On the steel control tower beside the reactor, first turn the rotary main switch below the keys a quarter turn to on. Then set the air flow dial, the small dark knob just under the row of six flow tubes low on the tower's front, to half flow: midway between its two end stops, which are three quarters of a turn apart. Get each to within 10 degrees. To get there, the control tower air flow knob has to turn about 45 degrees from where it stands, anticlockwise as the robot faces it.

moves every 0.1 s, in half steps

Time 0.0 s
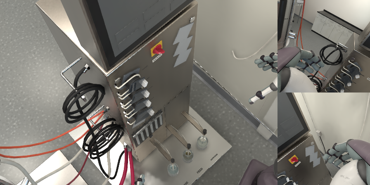C564 R559722362427568508529520593114t515476637i521609641m504609641r487610636l472611618e644757322 L496761301522553582597491479114t515524637i521391641m504391641r487390636l472389618e558774183

R499500502t500501500i500499500m500499500r500499500l500499500
R491506508497496497500t500511502i500488500m500488500r500488500l501490503
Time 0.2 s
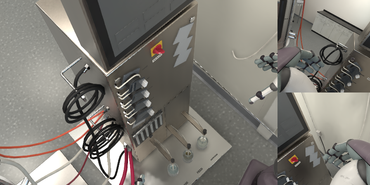C564 R559722362427568508529520593114t515477638i521608641m504608641r487609636l472609619e644757322 L496761301522553582597491479114t515524637i521391641m504391641r487390636l472389618e558774183

R477518517494490495500t500513502l501488502
R457536535488480490500t500516501i500489500m500488500r500488500l500486501
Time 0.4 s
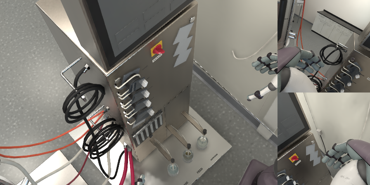C564 R558723363428569505527521594095t515488640i521598641m504598641r487599636l473599621e643757323 L496761301522552582597492479114t515524637i521391641m504391641r487390636l472389618e558774183

R437556549483470486500t500513500i500488500m500488500r500488500l500489500
R420572563481464482500t500512500i500488500m500488500r500488500l500489500
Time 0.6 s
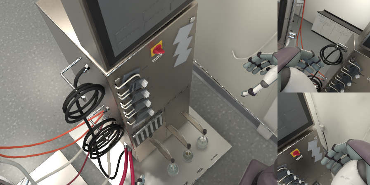C564 R553728366431572496521525595078t515497640i521590641m504590641r488590636l473591621e642756326 L496761301522552582597491479114t515524637i521391641m504391641r487390636l472389618e558774183

R411582571481460482500t500512500i500488500m500488500r500488500l500489500
R407590576486460483500t500511500i500488500m500488500r500488500l500489500
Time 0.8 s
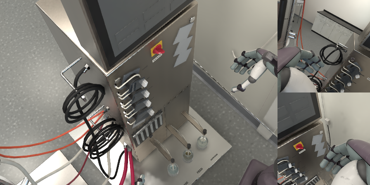C564 R546734371436575485512529595062t515505640i521582641m504582641r488583636l473583621e640755331 L496761301522552582597491479114t515524637i521391641m504391641r487390636l472389618e558774183

R407594578489460485500t500502500i500499500m500500499r500495500l500497500
R410596578494460492500t500506500i500497499m500499499r500496500l500498500
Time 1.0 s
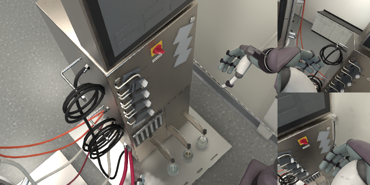C564 R539742376441577476503531595059t515507640i521580641m504581640r488579636l473581621e637754336 L496761301522552582597491479114t515524637i521391641m504391641r487390636l472389618e558774183

R414598579496458499500t500499500i500495500m500495500r500496500l500497500
R421596577498456509500t499500500i500495500m500496501
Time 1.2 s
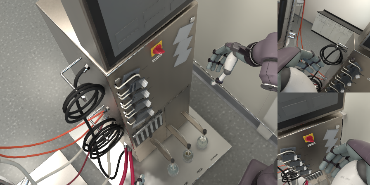C564 R533749382445577469492532594053t515508640i521576640m504577640r488576636l473578621e634754339 L496761301522552582597491479114t515524637i521391641m504391641r487390636l472389618e558774183

R430592577499456517500t500501500i500497500m500496500
R440584570501460527500t500508499i500496499
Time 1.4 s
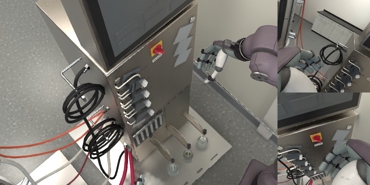C564 R527756387446575461479533592050t515509640i521574640m504576640r488575636l473577621e633754342 L496761301522552582597491479114t515524637i521391641m504391641r487390636l472389618e558774183

R450576562503464534500t501519498i500490498m500495499 L502498501
R459568554503470539500t500502500i500498500m500499500
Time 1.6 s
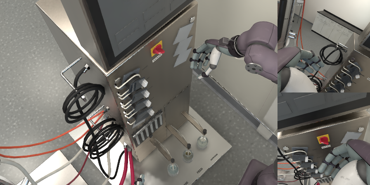C564 R523762392444570456467530589034t516521639i521568639m504573640r488575636l473577621e633754344 L496761301522552582597491479114t515524637i521391641m504391641r487390636l472389618e558774183

R467562548505476544500t500508499i500496499m500496499
R474558543507482548500t499489501i500506501m500501501
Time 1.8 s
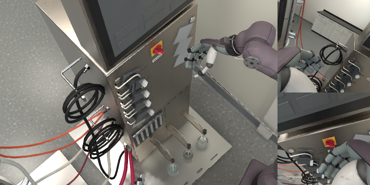C564 R520767395440564452457525587034t515521639i521568639m504572639r488575636l473577621e634754344 L496761301522553582597491479114t515524637i521391641m504391641r487390636l472389618e558774183

R478552539507488551500t500491501i500505501 L500500500
R481548534507496551500
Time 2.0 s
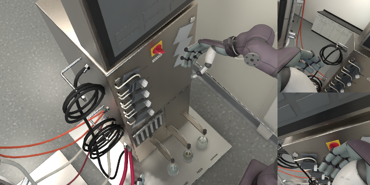C564 R517771398433556451451517586047t515512640i521573640m504573641r488575636l473577621e636755345 L496761301522553582597491479114t515524637i521391641m504391641r487390636l472389618e558774183

R485544530507502551500
R488542527507510551500
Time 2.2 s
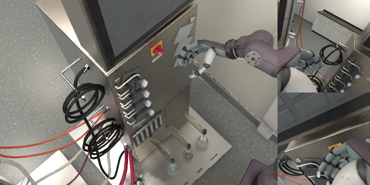C564 R515774400426548452450509586048t515510640i521574640m504574641r488575636l473577621e639756345 L496761302522553582597491479114t515524637i521391641m504391641r487390636l472389618e558774183

R491540523508514549500
R493538520507520548500
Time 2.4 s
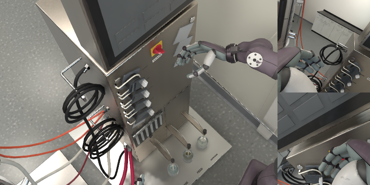C564 R514776402419538455452501588048t515510640i521574640m504574641r488575636l473577621e642758346 L496761301522553582597491479114t515524637i521391641m504391641r487390636l472389618e558774183

R493536518508524543500
R493534515508530541500
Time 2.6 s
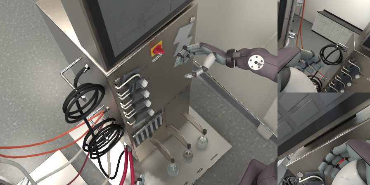C564 R513778404412529461458493590048t515510640i521574640m504574641r488575636l473577621e646760348 L496761302522553582597491479114t515524637i521391641m504391641r487390636l472389618e558774183

R492532512509534536500
R494532510510538532500
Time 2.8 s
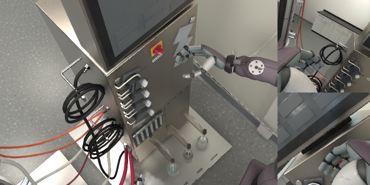C564 R512780405407520470467487594048t515510640i521574640m504574641r488575636l473577621e650763352 L496761301522553582597491479114t515524637i521391641m504391641r487390636l472389618e558774183

R494530508511540528500
R493530505513544524500
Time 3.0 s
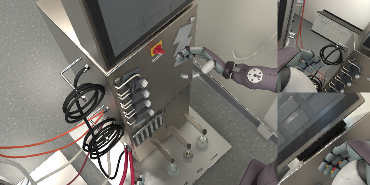C564 R512782406403514481478483596048t515510640i521574640m504574641r488575636l473577621e653767357 L496761302522553582597491479114t515524637i521391641m504391641r487390636l472389618e558774183

R492526504516544521500
R493522502517546517500
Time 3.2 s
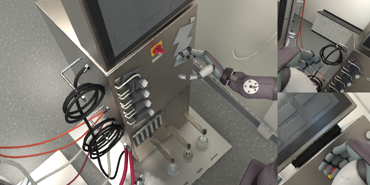C564 R511784408401509493491478597048t515510640i521574640m504574641r488575636l473577621e653769362 L496761302522553582597491479114t515524637i521391641m504391641r487390636l472389618e558774183

R493516499519546511500
R493516499522546508500
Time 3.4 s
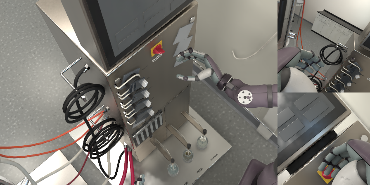C564 R510786408400506505504473596048t515510640i521574640m504574641r488575636l473577621e650768363 L496761302522553582597491479114t515524637i521391641m504391641r487390636l472389618e558774183

R493514499523546504500
R491514498526544501500
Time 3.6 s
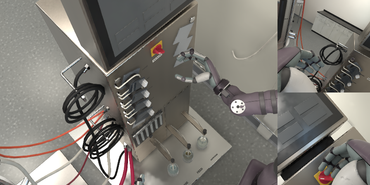C564 R510787409402505518515467593048t515510640i521574640m504574641r488575636l473577621e645765363 L496761302522553582597491479114t515524637i521391641m504391641r487390636l472389618e558774183

R491512498527544496500
R491512498526544494500
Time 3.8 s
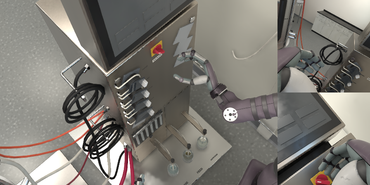C564 R509788409405504529525460588048t515510640i521574640m504574641r488575636l473577621e638761362 L496761302522553582597491479114t515524637i521391641m504391641r487390636l472389618e558774183

R491512498526544491500
R491512498528544489500
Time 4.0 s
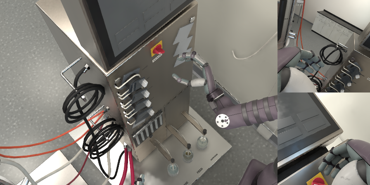C564 R509789410409504541534454582048t515510640i521574640m504574641r488575636l473577621e630758360 L496761301522553582597491479114t515524637i521391641m504391641r487390636l472389618e558774183

R491512498526542488500
R491512498527542486500
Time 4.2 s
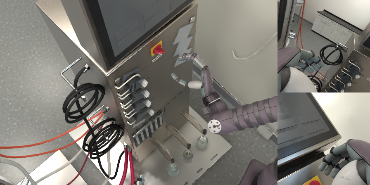C564 R508790410414504551541447574048t515510640i521574640m504574641r488575636l473577621e621755358 L496761301522553582597491479114t515524637i521391641m504391641r487390636l472389618e558774183

R491512498527540486500
R491512498526538485500
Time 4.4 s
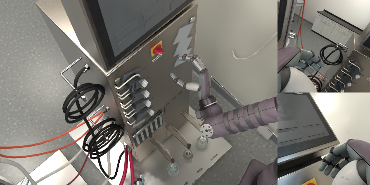C564 R508791411420503560547440565048t515510640i521574640m504574641r488575636l473577621e613753357 L496761301522553582597491479114t515524637i521391641m504391641r487390636l472389618e558774183

R491512498523534485500
R493508499519528490500
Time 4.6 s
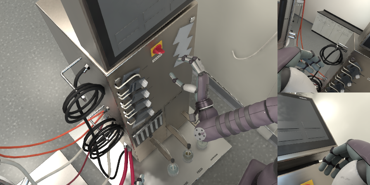C564 R508792411426502567550434556048t515510640i521574640m504574641r488575636l473577621e606753355 L496761301522553582597491479114t515524637i521391641m504391641r487390636l472389618e558774183

R496506499515522492500
R497504500510516495500
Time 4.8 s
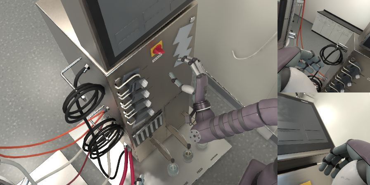C564 R507792411430501572551431551048t515510640i521574640m504574641r488575636l473577621e600752353 L496761301522553582597491479114t515524637i521391641m504391641r487390636l472389618e558774183

hold
hold
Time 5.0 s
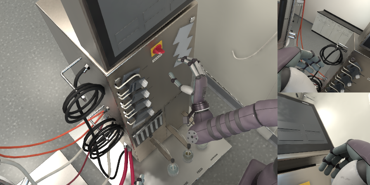C564 R507792411432500574552430548048t515510640i521574640m504574641r488575636l473577621e597753353 L496761301522553582597491479114t515524637i521391641m504391641r487390636l472389618e558774183

hold
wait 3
R504498501
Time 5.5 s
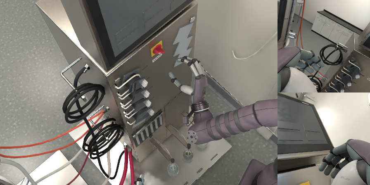C564 R507792411433500574552430548048t515510640i521574640m504574641r488575636l473577621e597753352 L496761301522553582597491479114t515524637i521391641m504391641r487390636l472389618e558774183

hold
hold
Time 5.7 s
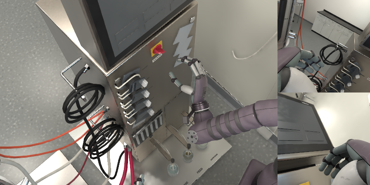C564 R507792411432500574552430548048t515510640i521574640m504574641r488575636l473577621e597753353 L496761301522552582597491479114t515524637i521391641m504391641r487390636l472389618e558774183

hold
hold
R479500524t500506500i500495500m500495500r500495500l500495500
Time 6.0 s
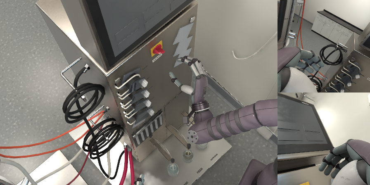C564 R507792411432500574552430548048t515510640i521573640m504574641r488574636l473577621e597753353 L496761301522553582597491479114t515524637i521391641m504391641r487390636l472389618e558774183

R457500550501500498500
R436502572i500495500m500495500r500495500l500495500
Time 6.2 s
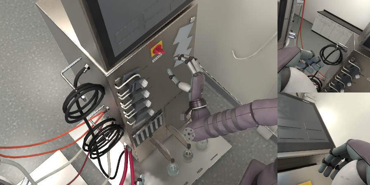C564 R504792415433500574552430548039t515515640i521569640m504569641r488570636l473573621e595753353 L496761301522552582597491479114t515524637i521391641m504391641r487390636l472389618e558774183

R430504579t500504500i500496500m500495500r500495500l500495500
R436504572i500496500m500495500r500495500l500495500
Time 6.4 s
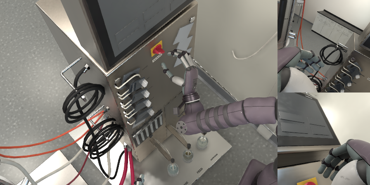C564 R498793421433500574552429548034t515517640i521566640m504566641r488567636l473569621e589754353 L496761301522553582597491479114t515524637i521391641m504391641r487390636l472389618e558774183

R448502558t500504500i500495500m500494500r500495500l500495500
R466500540t500504500i500496500m500495500r500495500l500495500
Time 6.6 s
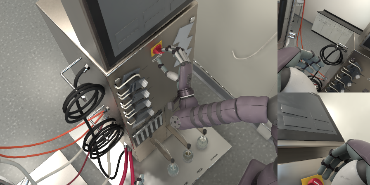C564 R494793426433500574552429548028t515520640i521563640m504562641r488564636l473566621e584755353 L495761302522553582597491479114t515524637i521391641m504391641r487390636l472389618e558774183

R479500524t500505500i500496500m500494500r500495500l500495500
R491500513502500501500t500505500i500496500m500494500r500495500l500495500
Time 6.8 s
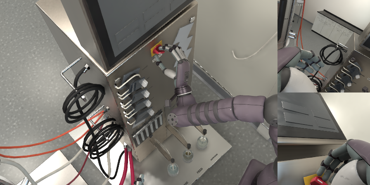C564 R492793428432500574552429548022t515523640i521561640m504559641r488560636l473563621e582756353 L495761302522553582597491479114t515524637i521391641m504391641r487390636l472389618e558774183

Rt500505499i500495500m500494499r500495500l500495500
Rt500505499i500495500m500494499r500495500l500495500
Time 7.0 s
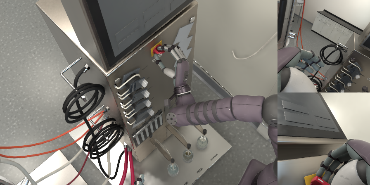C564 R492793428433500574552429547015t516526639i521558640m504555640r488557636l473560621e581756353 L496761301522553582597491479114t515524637i521391641m504391641r487390636l472389618e558774183

Rt500505500i500495500m500495500r500495500l500494500
Ri500495500m500501500r500495500l500494500
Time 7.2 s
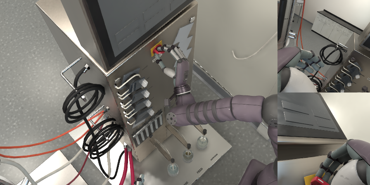C564 R492793429433499574552429547010t516529639i521554641m504553641r488554636l473556621e581757354 L496761301522553582597491479114t515524637i521391641m504391641r487390636l472389618e558774183

R501498498t499503500i500495500r500495500l500494500
Rt499504500i500495500r500499500l500494500
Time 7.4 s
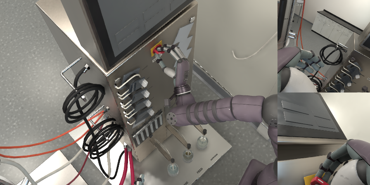C564 R492793429433499574552429547009t515530640i521553641m504555640r487552637l473552621e581756354 L496761301522553582597491479114t515524637i521391641m504391641r487390636l472389618e558774183

Rt500501500i500500499r500500499
Rt501510497i499494497m500497499r500497498l500500499
Rt502521493i499488495m500494498r501496498
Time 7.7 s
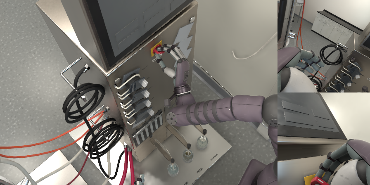C564 R492793428433500574552429547007t515531639i521553641m504554640r487553636l473549621e581756353 L496761302522553582597491479114t515524637i521391641m504391641r487390636l472389618e558774183

R501500498499500502500t503528489i498483493m500492497r501495498
R503498500491500511500r501495498
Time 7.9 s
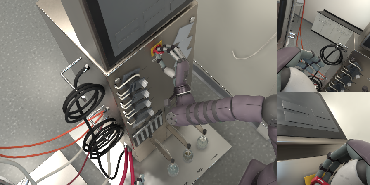C564 R492793429433500574552429547005t515533639i521552641m504553640r487553636l473551620e581756353 L496761302522553582597491479114t515524637i521391641m504391641r487390636l472389618e558774183

R503498500480500520500t503527489i498483492m500492497l500499501
R504496501470500532500
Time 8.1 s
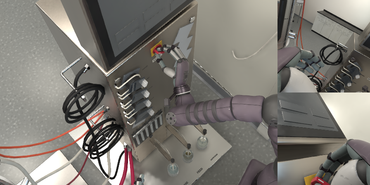C564 R492793429433500574555433550004t515533639i520551641m504553640r487553636l473551620e581756354 L496761301522553582597491479114t515524637i521391641m504391641r487390636l472389618e558774183

R506496502462500541500
R506496502457500547500m501492496r501493497
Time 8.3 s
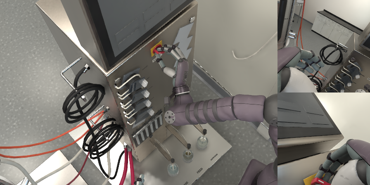C564 R492793429433500574561443555005t513532639i521550640m503553640r487555637l473550621e582756354 L496761301522552582597491479114t515524637i521391641m504391641r487390636l472389618e558774183

R507498504454500550500t506529489i499486494
R507498504453498549500
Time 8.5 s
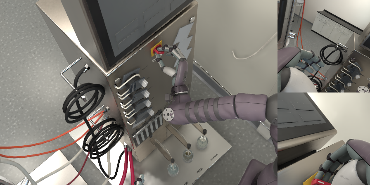C564 R492792429433500574567458561005t513531639i521549640m504553640r487556637l473550621e583756354 L496761301522552582597491479114t515524637i521391641m504391641r487390636l472389618e558774183

R507498504453498552500
R506498502454498550500
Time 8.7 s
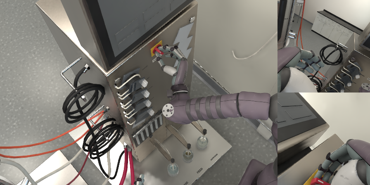C564 R493792429432500574571475565004t514532639i522550641m504553640r487554637l473550621e585756355 L496761301522552582597491479114t515524637i521391641m504391641r487390636l472389618e558774183

R506498502454500551500
R506500502453500549500
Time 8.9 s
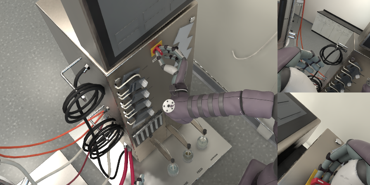C564 R493792430432499574573493567004t514532639i522550641m504553640r487554637l473550621e587755356 L496761302522552582597491479114t515524637i521391641m504391641r487390636l472389618e558774183

R506500502453500549500
R506500502453500549500
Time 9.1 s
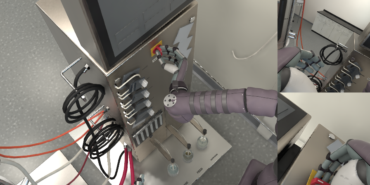C564 R493792430433500574573511567004t514532639i522550641m504553640r487554637l473550621e590755356 L496761301522552582597491479114t515524637i521391641m504391641r487390636l472389618e558774183

R506500502453500549500
R506502502454500551500
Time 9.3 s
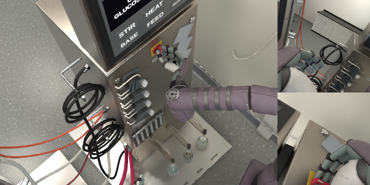C564 R494792430433500574571528565004t515532639i522550641m504553640r487554637l473550621e592755357 L496761302522552582597491479114t515524637i521391641m504391641r487390636l472389618e558774183

R506502502454498551500
R506502502454498551500
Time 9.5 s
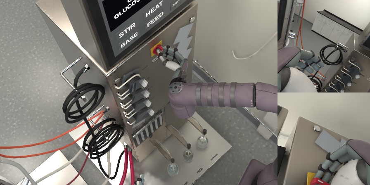C564 R494793430433499574566545560004t515532639i522550641m504553640r487554637l473550621e595754357 L496761301522552582597491479114t515524637i521391641m504391641r487390636l472389618e558774183

R504502501453498549500
R504502501457500545500
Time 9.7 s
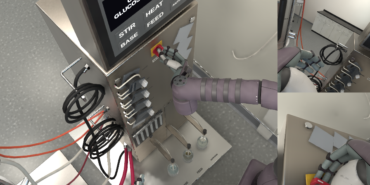C564 R494793431432499574559560554004t515532639i522550641m504553640r487554637l473550621e598754358 L496761302522553582597491479114t515524637i521391641m504391641r487390636l472389618e558774183

R504502501465500538500
R503500500475500526500
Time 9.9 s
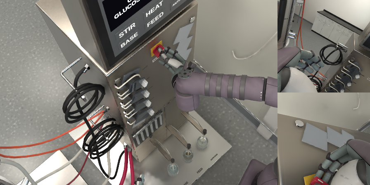C564 R494793431433500574551572547004t516532639i522551641m504552640r487552636l473550621e600754359 L496761302522553582597491479114t515524637i521391641m504391641r487390636l472389618e558774183

Rt504529489i497484492
hold
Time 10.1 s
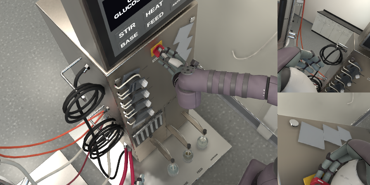C564 R495793431433500574547577543004t515532640i522550641m504552640r487554636l473550621e602754359 L496761302522553582597491479114t515524637i521391641m504391641r487390636l472389618e558774183

hold
hold
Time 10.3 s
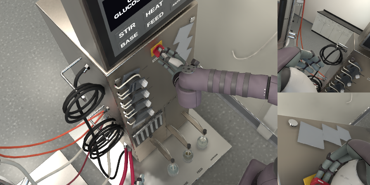C564 R495793431433500574547577543005t515532640i521550641m504553640r487554637l473550621e602754359 L496761302522553582597491479114t515524637i521391641m504391641r487390636l472389618e558774183

Rt504522492i498489495m500494497r501495498
Rt502508498i499496498m500498499r500498499
Rt500499500i500501500m500501500r500501500l500501500
Rt500497500i501503500m500503500r500503500l500504500
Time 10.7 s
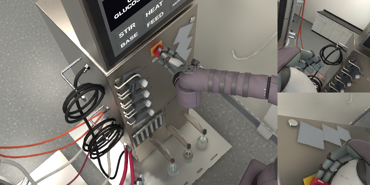C564 R495793431433500574547578543008t514530640i521552641m504554640r487555637l473550621e602754359 L496761302522553582597491479114t515524637i521391641m504391641r487390636l472389618e558774183

Rt500495500i500505500m500505500r500505500l500506500
Rt500484499i500513499m500513499r500513500l500520500
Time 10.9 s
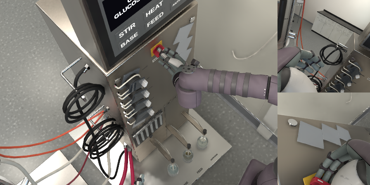C564 R494793431432500574546578542015t514527640i521556641m504558640r487559637l473555621e602754359 L496761301522553582597491479114t515524637i521391641m504391641r487390636l472389618e558774183

Rt500481500i500518500m500514500r500517499l500518500
Rt500487500i500515500m500513500r501510499
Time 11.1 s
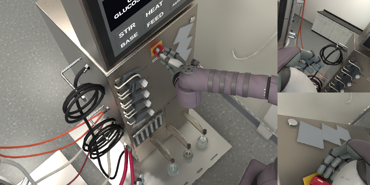C564 R494793431432500574546578542041t514513640i521569641m504568640r487571636l473570621e602754359 L496761301522553582597491479114t515524637i521391641m504391641r487390636l472389618e558774183

Rr500506500l500508499
Rr500502500
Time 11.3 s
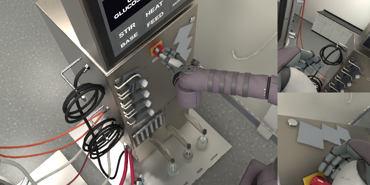C564 R494793431433500574546578542047t514511640i521573641m504573640r487573636l473574621e602754359 L496761301522553582597491479114t515524637i521391641m504391641r487390636l472389618e558774183

Rl500504500
R504500498
R508500494
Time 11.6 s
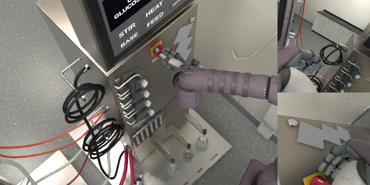C564 R495793431433500574546578542048t514510640i521573641m504573640r487574636l473577621e602754359 L496761301522553582597491479114t515524637i521391641m504391641r487390636l472389618e558774183

R520500480
R533500465
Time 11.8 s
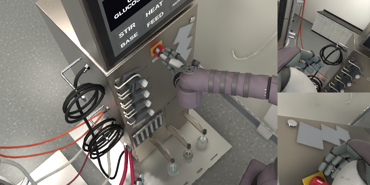C564 R495793430433500574547578542048t514510640i521573641m504573640r487574636l473577621e603754359 L496761302522553582597491479114t515524637i521391641m504391641r487390636l472389618e558774183

R550502448492500494500
R560504438485500484500
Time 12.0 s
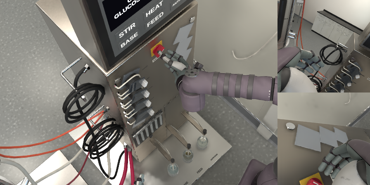C564 R498794427432501574547578542048t514510640i521573641m504573640r487574636l473577621e606754358 L496761302522553582597491479114t515524637i521391641m504391641r487390636l472389618e558774183

R562506437475500476500
R556510440469500471500
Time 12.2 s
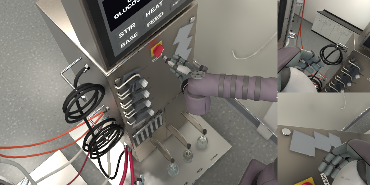C564 R503794422433508574551577538048t514510640i521573641m504573640r487574636l473577621e611754358 L496761301522553582597491479114t515524637i521391641m504391641r487390636l472389618e558774183

R550516448466500469500
R542520454465500467500
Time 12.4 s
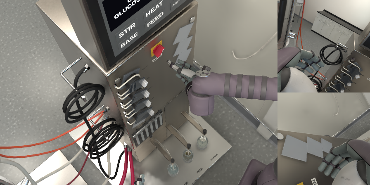C564 R507796417434520572557576531048t514510640i521573641m504573640r487574636l473577621e614754357 L496761301522553582597491479114t515524637i521391641m504391641r487390636l472389618e558774183

R538522459465500467500
R534524463465500467500
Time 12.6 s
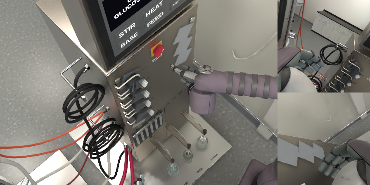C564 R510799414436532570564573524048t514510640i521573641m504573640r487574636l473577621e615754357 L496761301522553582597491479114t515524637i521391641m504391641r487390636l472389618e558774183

R529522469468500473500
R521518476473500477500
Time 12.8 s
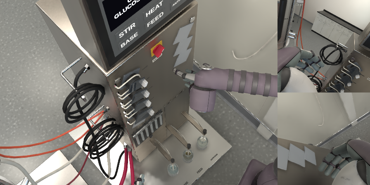C564 R513801411440544567570569518048t514510640i521573641m504573640r487574636l473577621e615754357 L496761301522553582597491479114t515524637i521391641m504391641r487390636l472389618e558774183

R513510485
hold
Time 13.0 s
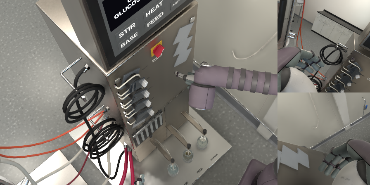C564 R514803409442551564573567513048t514510640i521573641m504573640r487574636l473577621e614754357 L496761301522553582597491479114t515524637i521391641m504391641r487390636l472389618e558774183

R504502498495500496500
R503500500498500499500
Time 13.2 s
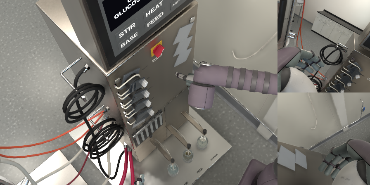C564 R515803409443552563574566512048t514510640i521573641m504573640r487574636l473577621e614754357 L496761301522553582597491479114t515524637i521391641m504391641r487390636l472389618e558774183

hold
hold
R500500500 L503500500
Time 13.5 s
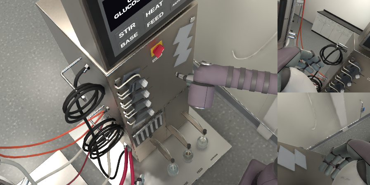C564 R515803409443553563574566512048t514510640i521573641m504573640r487574636l473577621e614754357 L496761301522553582597491479114t515524637i521391641m504391641r487390636l472389618e558774183

R500506500e500508500 L503506500e500506500
R500514500e500516500 L503514500e500516500
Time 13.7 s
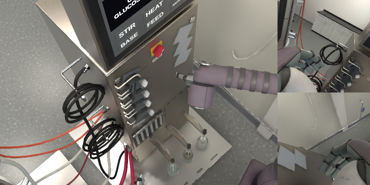C564 R515804409443553563574566512048t514510640i521573641m504573640r487574636l473577621e614754357 L496761301522553582597491479114t515524637i521391641m504391641r487390636l472389618e558774183

R503526500e500528500 L500526500e500526500
R503536500e500538500 L500534500e499536502
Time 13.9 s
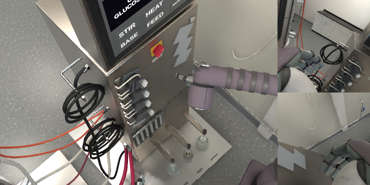C564 R515806409443553563574566512048t514510640i521573641m504573640r487574636l473577621e613756357 L496764301522553582597491479114t515524637i521391641m504391641r487390636l472389618e558776183

R503546500e500548500 L500546500e499546502
R500554500e500554500 L503554500e500554500
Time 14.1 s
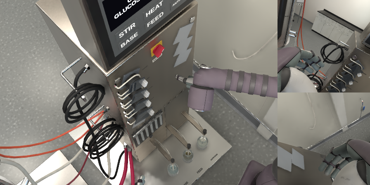C564 R515809409443553563574566512048t514510640i521573641m504573640r487574636l473577621e614759357 L496767302522553582597491479114t515524637i521391641m504391641r487390636l472389618e558779183

R500564500e500558500 L503564500e503560497
R500570500e500558500 L503570500e503562497
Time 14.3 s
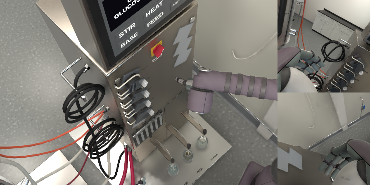C564 R515814409443553563574566512048t514510640i521573641m504573640r487574636l473577621e614763357 L496772302522553582597491479114t515524637i521391641m504391641r487390636l472389618e558784183

R503566500e500558500 L501566498e503560497
R503560500e500558500 L500562500e501558498
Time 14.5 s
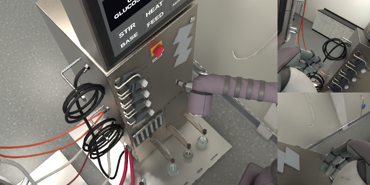C564 R515820409443553563574566512048t514510640i521573641m504573640r487574636l473577621e613768358 L496778302522552582597491479114t515524637i521391641m504391641r487390636l472389618e559789183

R503556500e500558500 L501558498e500558500
R501558498e500558500 L503558500e500558500
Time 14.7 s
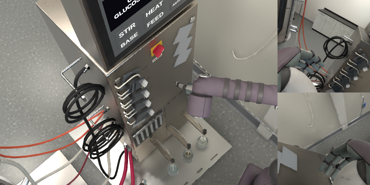C564 R515824409443553563574566512048t514510640i521573641m504573640r487574636l473577621e614772358 L496782301522552582597491479114t515524637i521391641m504391641r487390636l472389618e559793183

R501556498e500558500 L503556500e499558502
R501558498e500558500 L502556501e500558500
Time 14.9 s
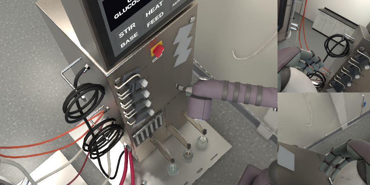C564 R515829409443553563574566512048t514510640i521573641m504573640r487574636l473577621e614777358 L496787301522552582597491479114t515524637i521391641m504391641r487390636l472389618e559798183

R502556501e500558500 L502554501e499558502
R502558501e500558500 L502558501e500558500
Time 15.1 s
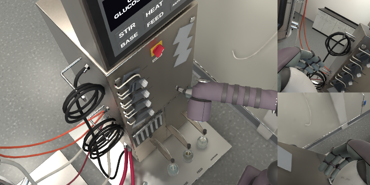C564 R515833409443553563574566512048t514510640i521573641m504573640r487574636l473577621e614781358 L496791302522552582597491479114t515524637i521391641m504391641r487390636l472389618e559802183

R502556501e500558500 L501556498e500558500
R501554498e500558500 L501556498e500558500
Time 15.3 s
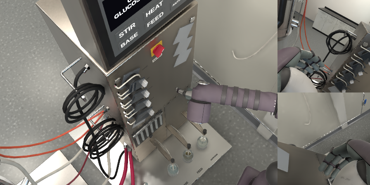C564 R515838409443553563574566512048t514510640i521573641m504573640r487574636l473577621e614786358 L496796302522553582597491479114t515524637i521391641m504391641r487390636l472389618e559807183

R501558498e500558500 L501558498e500558500
R501556498e500558500 L501558498e500558500
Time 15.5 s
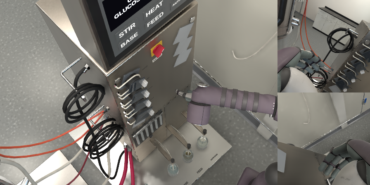C564 R515842409443553563574566512048t514510640i521573641m504573640r487574636l473577621e614790358 L496800301522553582597491479114t515524637i521391641m504391641r487390636l472389618e559811183

R500556500e500558500 L502556501e500558500
R502558501e500558500 L502558501e500558500
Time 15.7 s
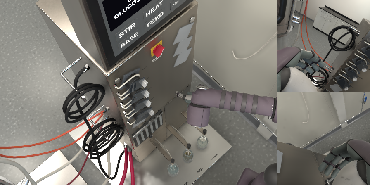C564 R515846409443553563574566512048t514510640i521573641m504573640r487574636l473577621e614794357 L496805301522552582597491479114t515524637i521391641m504391641r487390636l472389618e559816183

R502558501e500558500 L502556501e500558500
R502556501e500558500 L503556500e500558500
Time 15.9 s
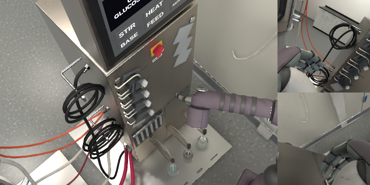C564 R515851409443553563574566512048t514510640i521573641m504573640r487574636l473577621e613799358 L496809302522552582597491479114t515524637i521391641m504391641r487390636l472389618e559820183

R501556498e500558500 L501556498e500558500
R501558498e500558500 L501558498e500558500
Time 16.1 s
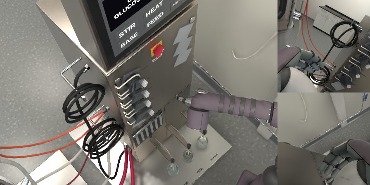C564 R515855409443553563574566512048t514510640i521573641m504573640r487574636l473577621e613803358 L496813302522553582597491479114t515524637i521391641m504391641r487390636l472389618e559824183

R501556498e500558500 L501556498e500558500
R502556501e500558500 L500556500e500558500
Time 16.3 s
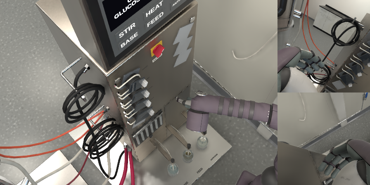C564 R515860409443553563574566512048t514510640i521573641m504573640r487574636l473577621e613808358 L496818301522553582597491479114t515524637i521391641m504391641r487390636l472389618e559829183

R502554501e500558500 L502554501e499558502
R502556501e500558500 L502556501e500558500
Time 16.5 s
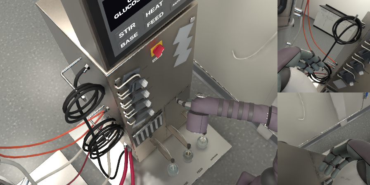C564 R515864409443553563574566512048t514510640i521573641m504573640r487574636l473577621e613812358 L496822302522552582597491479114t515524637i521391641m504391641r487390636l472389618e559833183

R501558498e500558500 L503558500e500558500
R501558498e500558500 L501558498e500558500
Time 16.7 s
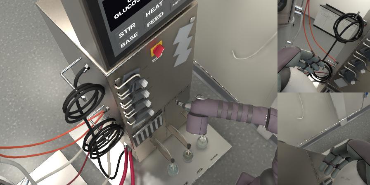C564 R515869409443553563574566512048t514510640i521573641m504573640r487574636l473577621e614817358 L496827302522553582597491479114t515524637i521391641m504391641r487390636l472389618e559838183

R501558498e500558500 L501558498e500558500
R500556500e500558500 L500556500e500558500
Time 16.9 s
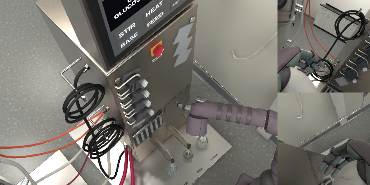C564 R515873409443553563574566512048t514510640i521573641m504573640r487574636l473577621e614821358 L496831301522553582597491479114t515524637i521391641m504391641r487390636l472389618e559842183

R502556501e500558500 L500556500e499558502
R500552500e500558500 L502552501e499556502
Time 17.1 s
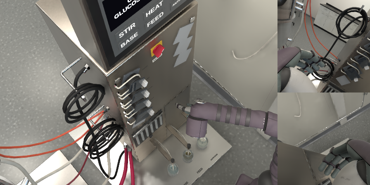C564 R515878409443553563574566512048t514510640i521573641m504573640r487574636l473577621e613826358 L496836302522552582597491479114t515524637i521391641m504391641r487390636l472389618e559847183

R501546498e500558500 L503546500e497554503
R501538498e501550498 L503538500e497548503
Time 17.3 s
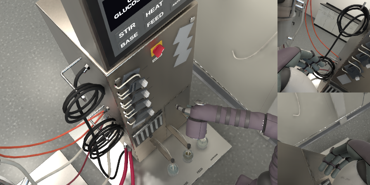C564 R515881409443553563574566512048t514510640i521573641m504573640r487574636l473577621e613830357 L496839302522553582597491479114t515524637i521391641m504391641r487390636l472389618e559851183

R502528501e500538500 L501528498e497536503
R502516501
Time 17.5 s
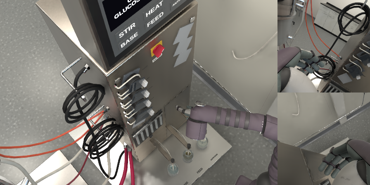C564 R515884409443553563574566512048t514510640i521573641m504573640r487574636l473577621e614834357 L496842301522553582597491479114t515524637i521391641m504391641r487390636l472389618e558854183

hold
hold
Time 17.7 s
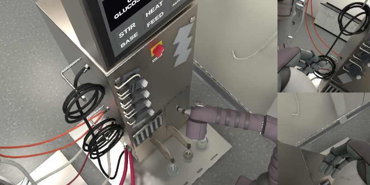C564 R515884409443553563574566512048t514510640i521573641m504573640r487574636l473577621e614835357 L496842301522553582597491479114t515524637i521391641m504391641r487390636l472389618e558855183

hold
R493524496500502497500
R484548494502504494500
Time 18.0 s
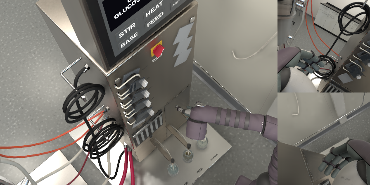C564 R515885409443553563574566512048t514510640i521573641m504573640r487574636l473577621e613835357 L496842301522553582597491479114t515524637i521391641m504391641r487390636l472389618e558856183

R474584491505504488500 L502500501
R466610487507506485500
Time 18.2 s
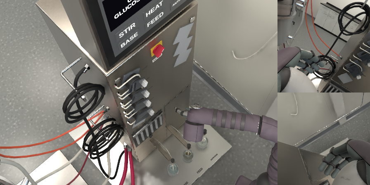C564 R513890408445554564576564512048t514510640i521573641m504573640r487574636l473577621e610835358 L496842301522553582597491479114t515524637i521391641m504391641r487390636l472389618e558856183

R463628485509506484500
R465636483511506483500e393508496
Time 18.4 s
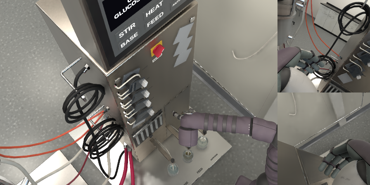C564 R510899407449555566579560512048t514510640i521573641m504573640r487574636l473577621e603835358 L496842302522553582597491479114t515524637i521391641m504391641r487390636l472389618e558855184

R466640481514502483500
R469640481514500483500
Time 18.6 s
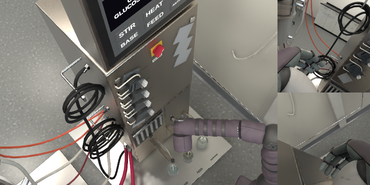C564 R508910406452554569582556513048t514510640i521573641m504573640r487574636l473577621e594836358 L496842302522553582597491479114t515524637i521391641m504391641r487390636l472389618e558855184

R470640480516498485500
R473642479514496486500
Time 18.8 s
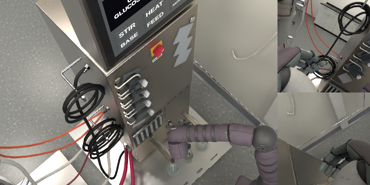C564 R505921405454554571584552515048t514510640i521573641m504573640r487574636l473577621e585837357 L496842302522553582597491479114t515524637i521391641m504391641r487390636l472389618e558855184

R474642481516494487500
R474642481516490490500
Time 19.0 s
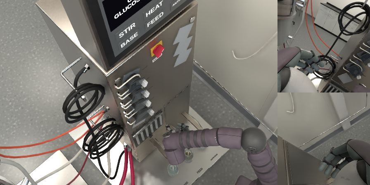C564 R503932403455552573586548518048t514510640i521573641m504573640r487574636l473577621e576840356 L496842302522553582597491479114t515524637i521391641m504391641r487390636l472389618e558855184

R476642482518486491500
R476642482518484494500
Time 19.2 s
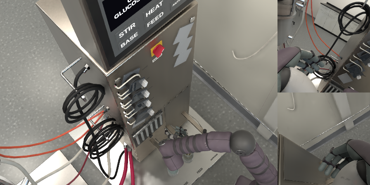C564 R501943402454550574586545523048t514510640i521573641m504573640r487574636l473577621e566844355 L496842302522553582597491479114t515524637i521391641m504391641r487390636l472389618e558855184

R473642485517482496500
R471642488516480500500e382580466
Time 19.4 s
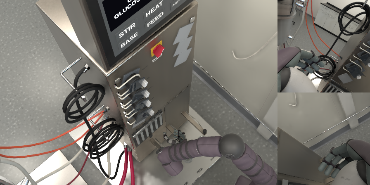C564 R498954401452547574586542529048t514510640i521573641m504573640r487574636l473577621e557850353 L496842302522553582597491479114t515524637i521391641m504391641r487390636l472389618e558855184

R468642494514476502500e388590462
R464640499515474505500
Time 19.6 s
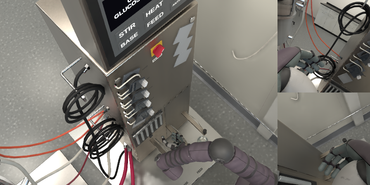C564 R496964400447543573584541536048t514510640i521573641m504573640r487574636l473577621e548856350 L496842302522553582597491479114t515524637i521391641m504391641r487390636l472389618e558855184

R459638505513472509500
R454634511514472512500
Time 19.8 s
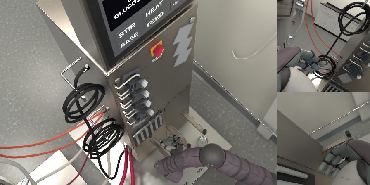C564 R492975400442540571580541543048t514510640i521573641m504573640r487574636l473577621e540864347 L496842301522553582597491479114t515524637i521391641m504391641r487390636l472389618e558856184

R453620515511472515500
R455604519510474513500
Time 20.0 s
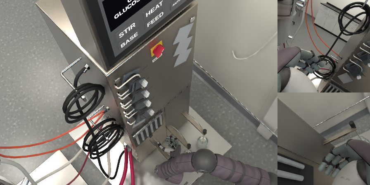C564 R488985401435535568575542551048t514510640i521573641m504573640r487574636l473577621e533874344 L496842302522553582597491479114t515524637i521391641m504391641r487390636l472389618e558856184

R460580519507478514500
R466558518505482510500
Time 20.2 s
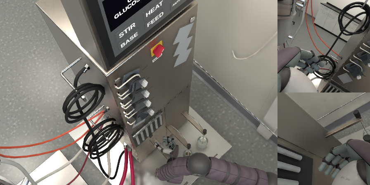C564 R484992403430531564570543556048t514510640i521573641m504573640r487574636l473577621e528881343 L496842302522553582597491479114t515524637i521391641m504391641r487390636l472389618e558856184

R480534512
R489516507502494504500
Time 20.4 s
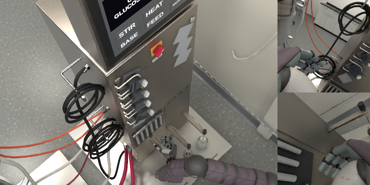C564 R482996404426529561567544560048t514510640i521573641m504573640r487574636l473577621e526885343 L496842302522553582597491479114t515524637i521391641m504391641r487390636l472389618e558856184

hold
hold
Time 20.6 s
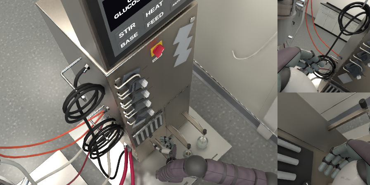C564 R481996404426528561566544560048t514510640i521573641m504573640r487574636l473577621e526886342 L496842301522552582597491479114t515524637i521391641m504391641r487390636l472389618e558856184

hold
hold
R482504519t501505500i500495500m500496500r500495500l500495500
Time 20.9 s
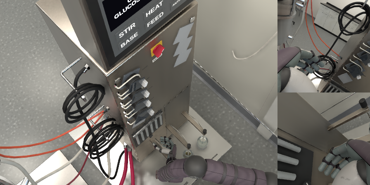C564 R481997404426528561566544561048t514510640i521573641m504573640r487574636l473577621e526886342 L496842301522552582597491479114t515524637i521391641m504391641r487390636l472389618e558856184

R464510533
R451514545t500505500i500495500m500496500r500495500l500495500
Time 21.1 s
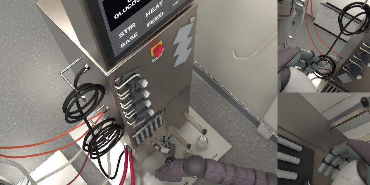C564 R479997406426528561566544561041t515514640i521569641m504570640r487570636l473573621e525888344 L496842301522552582597491479114t515524637i521391641m504391641r487390636l472389618e558856184

R451514545t500504500i500495500m500496500r500495500l500495500
R463510534t500503500i500495500m500496500r500495500l500495500
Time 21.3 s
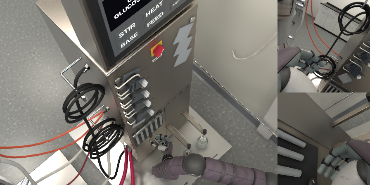C564 R475998409426528561566544560036t515516640i521566641m504568640r487567636l473570621e525890346 L496842302522552582597491479114t515524637i521391641m504391641r487390636l472389618e558856184

R478506523t500504500i500495500m500496500r500495500l500495500
R490502512t500504500i500495500m500496500r500495500l500495500
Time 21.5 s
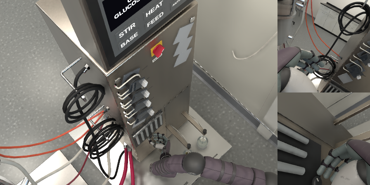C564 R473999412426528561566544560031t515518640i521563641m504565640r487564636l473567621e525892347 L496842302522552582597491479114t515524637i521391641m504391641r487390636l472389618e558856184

Rt500504500i500495500m500496500r500495500l500495500
Rt500504500i500495500m500496500r500495500l500495500
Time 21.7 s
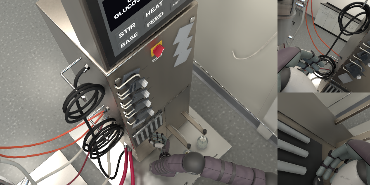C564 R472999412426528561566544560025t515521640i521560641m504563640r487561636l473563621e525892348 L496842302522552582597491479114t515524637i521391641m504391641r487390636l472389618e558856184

R500498500t500505500i499500500m500496501r500495500l500495500
Rt500505500i500501500m500496501r500495500l500495500
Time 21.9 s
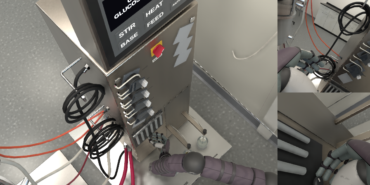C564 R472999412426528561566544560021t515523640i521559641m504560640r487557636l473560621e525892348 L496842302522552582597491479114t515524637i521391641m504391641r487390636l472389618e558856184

Rt499500500m500495500r500495500l500495500
Rt500499500m500494500r500495500l500495500
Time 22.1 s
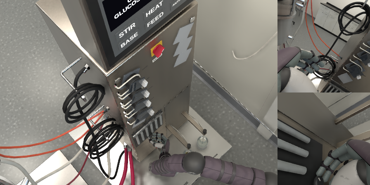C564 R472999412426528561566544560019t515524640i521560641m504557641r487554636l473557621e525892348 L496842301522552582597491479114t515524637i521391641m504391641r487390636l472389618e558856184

Rm500494500r500495500l500495500
Rt500506499i499496499m500499499r501500500l500500499
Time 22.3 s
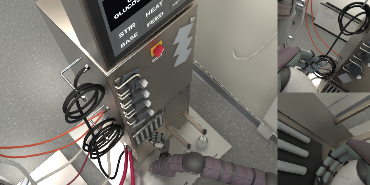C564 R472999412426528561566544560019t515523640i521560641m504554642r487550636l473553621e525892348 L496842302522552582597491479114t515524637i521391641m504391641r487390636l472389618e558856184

Rt501513497i499493498m500498498r500502500l500502500
Rt501515496i499493497m500497497
Rt501515496i499491497m500495497
R502498501504500495500t502517495i499490496
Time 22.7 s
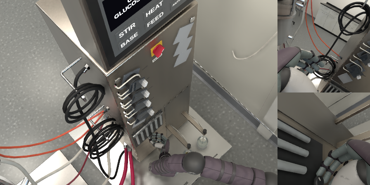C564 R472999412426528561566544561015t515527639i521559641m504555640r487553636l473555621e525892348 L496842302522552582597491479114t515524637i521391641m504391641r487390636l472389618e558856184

R501498498510500488500i499489496m501494497r500499500l500499500
R501498498518500479500m501494498
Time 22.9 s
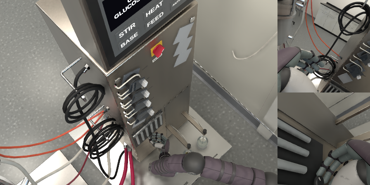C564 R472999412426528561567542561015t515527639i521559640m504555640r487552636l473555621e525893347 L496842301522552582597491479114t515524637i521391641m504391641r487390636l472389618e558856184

R501498498526500472500
R500498497531500466500
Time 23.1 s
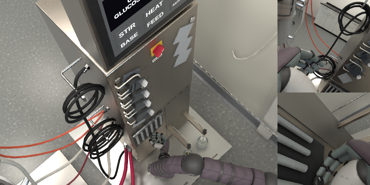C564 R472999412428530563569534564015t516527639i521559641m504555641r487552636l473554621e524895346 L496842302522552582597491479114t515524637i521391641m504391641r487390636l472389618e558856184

R498498499535502462500
R498498499537502460500
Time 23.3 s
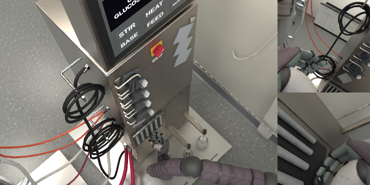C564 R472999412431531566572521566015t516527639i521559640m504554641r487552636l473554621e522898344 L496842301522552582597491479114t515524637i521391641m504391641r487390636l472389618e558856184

R500498497537500460500
R500498497535500462500t500517496m500495498
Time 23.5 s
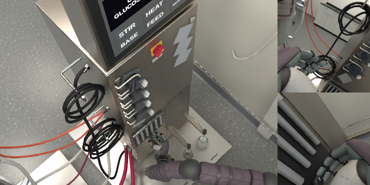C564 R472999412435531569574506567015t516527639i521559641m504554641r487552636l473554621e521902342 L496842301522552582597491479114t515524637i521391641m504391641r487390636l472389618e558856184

R498498499537500463500
R498498499537500463500
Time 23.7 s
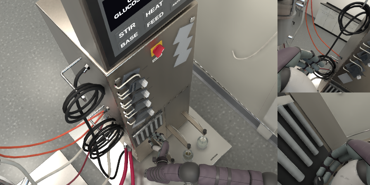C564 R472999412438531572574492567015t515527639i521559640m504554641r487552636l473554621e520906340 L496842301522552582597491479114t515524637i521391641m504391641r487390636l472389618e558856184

R498500499538500461500e492560467
R498498499534500463500t501518495i500488496
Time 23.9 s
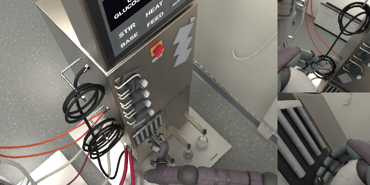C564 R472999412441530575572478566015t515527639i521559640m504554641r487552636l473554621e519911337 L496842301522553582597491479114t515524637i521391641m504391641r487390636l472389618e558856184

R498498499531500466500t501521493i500487495m501494497
R500498500524500475500t501524493i499486495
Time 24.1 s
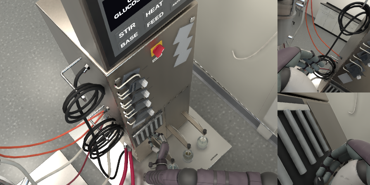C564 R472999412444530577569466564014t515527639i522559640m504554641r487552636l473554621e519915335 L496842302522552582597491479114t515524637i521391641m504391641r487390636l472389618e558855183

Rt501517495i499489496m500495497
R503498500508500494500
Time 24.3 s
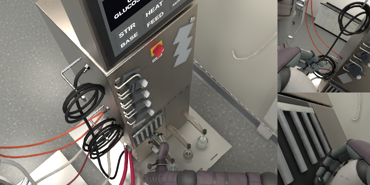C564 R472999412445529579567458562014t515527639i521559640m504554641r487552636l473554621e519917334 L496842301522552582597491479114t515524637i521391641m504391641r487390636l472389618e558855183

Rt501520494i499488495
Rt502523493i498487495
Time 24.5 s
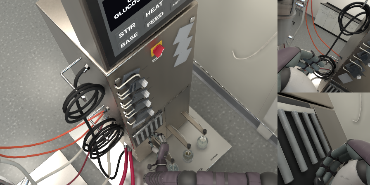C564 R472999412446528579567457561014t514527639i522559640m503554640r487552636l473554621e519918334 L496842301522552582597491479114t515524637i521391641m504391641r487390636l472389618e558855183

Rt502525492i498486495m501494498
Rm501494497
R502498501497500503500i499485494
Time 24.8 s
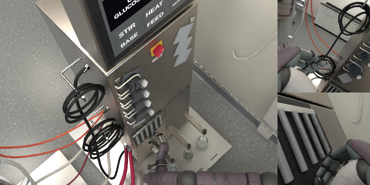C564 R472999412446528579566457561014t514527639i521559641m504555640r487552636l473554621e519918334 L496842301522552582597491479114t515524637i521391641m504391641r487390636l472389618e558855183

R502498501492500509500
R503498503486500514500
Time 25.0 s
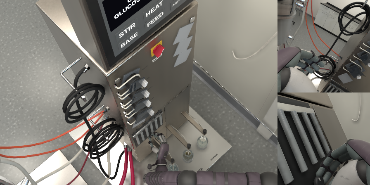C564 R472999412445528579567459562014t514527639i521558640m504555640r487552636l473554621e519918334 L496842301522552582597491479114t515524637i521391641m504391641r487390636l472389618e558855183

R503498503483500517500t503522493i499487495m500494498
R504498501484500515500t503517495i499490496m500496498
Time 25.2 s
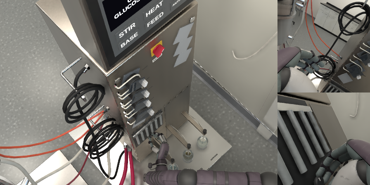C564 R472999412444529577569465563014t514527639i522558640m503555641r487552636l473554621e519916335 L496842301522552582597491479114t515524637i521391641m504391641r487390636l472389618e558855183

Rt503520494i499488495m501495498
Rt503522493i498487495
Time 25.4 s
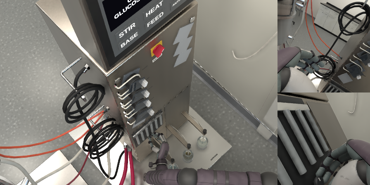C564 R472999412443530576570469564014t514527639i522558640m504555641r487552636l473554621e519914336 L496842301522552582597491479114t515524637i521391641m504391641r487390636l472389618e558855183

R502498501t503525492i498486494m501494497
hold
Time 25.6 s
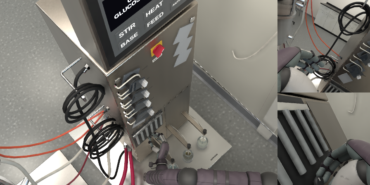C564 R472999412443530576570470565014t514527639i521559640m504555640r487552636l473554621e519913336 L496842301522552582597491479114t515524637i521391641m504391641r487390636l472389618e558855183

hold
Rt502513497i499492498m500497499
Rt500499500i500500501m500500501
Rt500498500i500502500m500502500r500502500l500502500
Rt500496500i500504500m500504500r500505500l500505500
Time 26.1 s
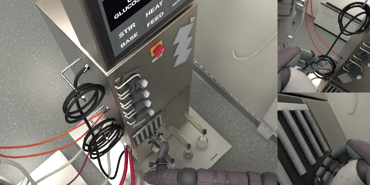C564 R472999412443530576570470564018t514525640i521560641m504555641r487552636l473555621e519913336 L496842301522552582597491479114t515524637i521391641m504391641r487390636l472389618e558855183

Rt500491500i500510499m500508499r500516500l500512500
Rt501477499i500521499m500521499r500521500l500525500
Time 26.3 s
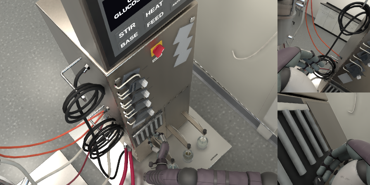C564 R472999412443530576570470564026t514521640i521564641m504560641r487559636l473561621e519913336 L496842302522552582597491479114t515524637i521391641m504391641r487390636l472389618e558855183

Rt501478500i500521500m500525500r500524500l500523501
Ri500513500r500516500
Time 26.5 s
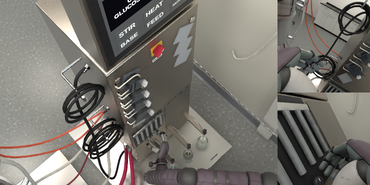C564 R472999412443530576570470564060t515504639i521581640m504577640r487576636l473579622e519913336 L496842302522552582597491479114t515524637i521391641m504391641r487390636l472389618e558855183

Ri500504500r500510500l500508499
Rt500499500r500504500l500505499
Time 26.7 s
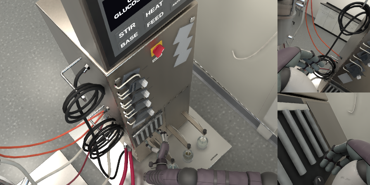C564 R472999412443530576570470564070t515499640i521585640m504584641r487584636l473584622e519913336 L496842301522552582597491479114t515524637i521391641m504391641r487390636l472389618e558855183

R501498498
R504498495
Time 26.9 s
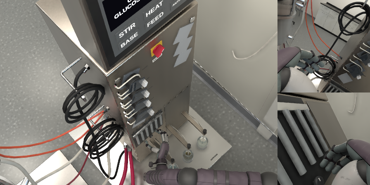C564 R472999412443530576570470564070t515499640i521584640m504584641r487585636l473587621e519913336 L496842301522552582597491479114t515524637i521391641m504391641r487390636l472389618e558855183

R512494486
R523486473
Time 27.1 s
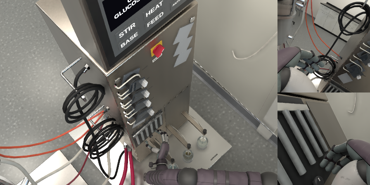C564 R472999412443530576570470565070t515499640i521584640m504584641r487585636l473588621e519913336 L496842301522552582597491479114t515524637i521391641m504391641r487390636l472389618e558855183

R540474450
R557462427e504446449
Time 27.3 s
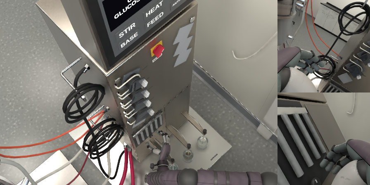C564 R474998409443530576570470565070t515499640i521584640m504584641r487585636l473588621e519911334 L496842301522552582597491479114t515524637i521391641m504391641r487390636l472389618e558855183

R568448408
R576436402
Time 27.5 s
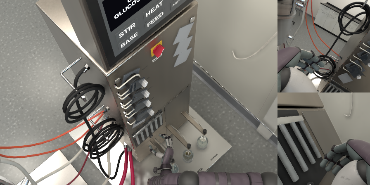C564 R479995402442530576570470565070t515499640i521584640m504584641r487585636l473588621e520905329 L496842301522552582597491479114t515524637i521391641m504391641r487390636l472389618e558855183

R571432408
R560438423
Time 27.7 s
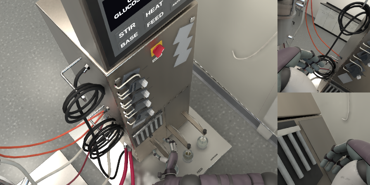C564 R485989394442530576570470565070t515499640i521584640m504584641r487585636l473588621e521899325 L496842301522552582597491479114t515524637i521391641m504391641r487390636l472389618e558856183

R545452444
R527470468
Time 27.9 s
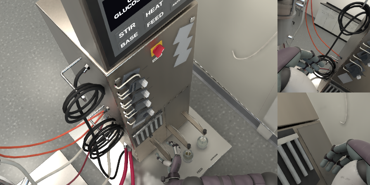C564 R489985389442530576570470565070t515499640i521584640m504584641r487585636l473588621e522894322 L496842301522552582597491479114t515524637i521391641m504391641r487390636l472389618e558855184

hold
hold
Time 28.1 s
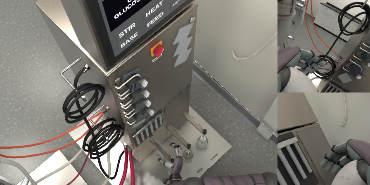C564 R490984387443530576570470565070t515499640i521584640m504584641r487585636l473588621e523892321 L496842301522552582597491479114t515524637i521391641m504391641r487390636l472389618e558855184

hold
hold
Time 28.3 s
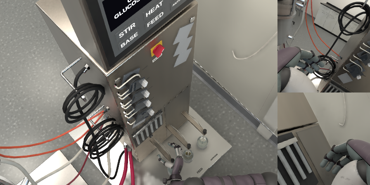C564 R490984387443530576570470565070t515499640i521584640m504584641r487585636l473588621e523892321 L496842301522552582597491479114t515524637i521391641m504391641r487390636l472389618e558855184

hold
hold
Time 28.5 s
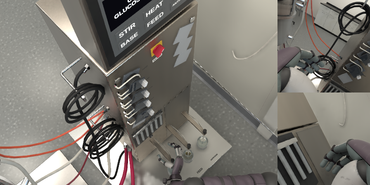C564 R490984387443530576570470565070t515499640i521584640m504584641r487585636l473588621e523892321 L496842301522552582597491479114t515524637i521391641m504391641r487390636l472389618e558855184

hold
hold
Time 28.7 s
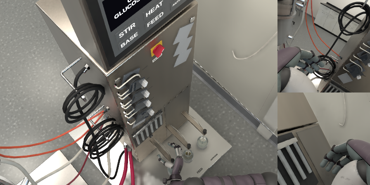C564 R490984387443530576570470564070t515499640i521584640m504584641r487585636l473588621e523892321 L496842301522552582597491479114t515524637i521391641m504391641r487390636l472389618e558855184

hold
hold
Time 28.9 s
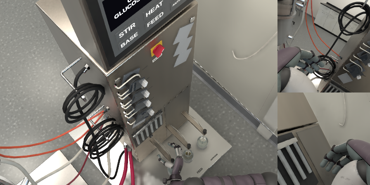C564 R490984387443530576570470564070t515499640i521584640m504584641r487585636l473588621e523892321 L496842301522552582597491479114t515524637i521391641m504391641r487390636l472389618e558855184

done
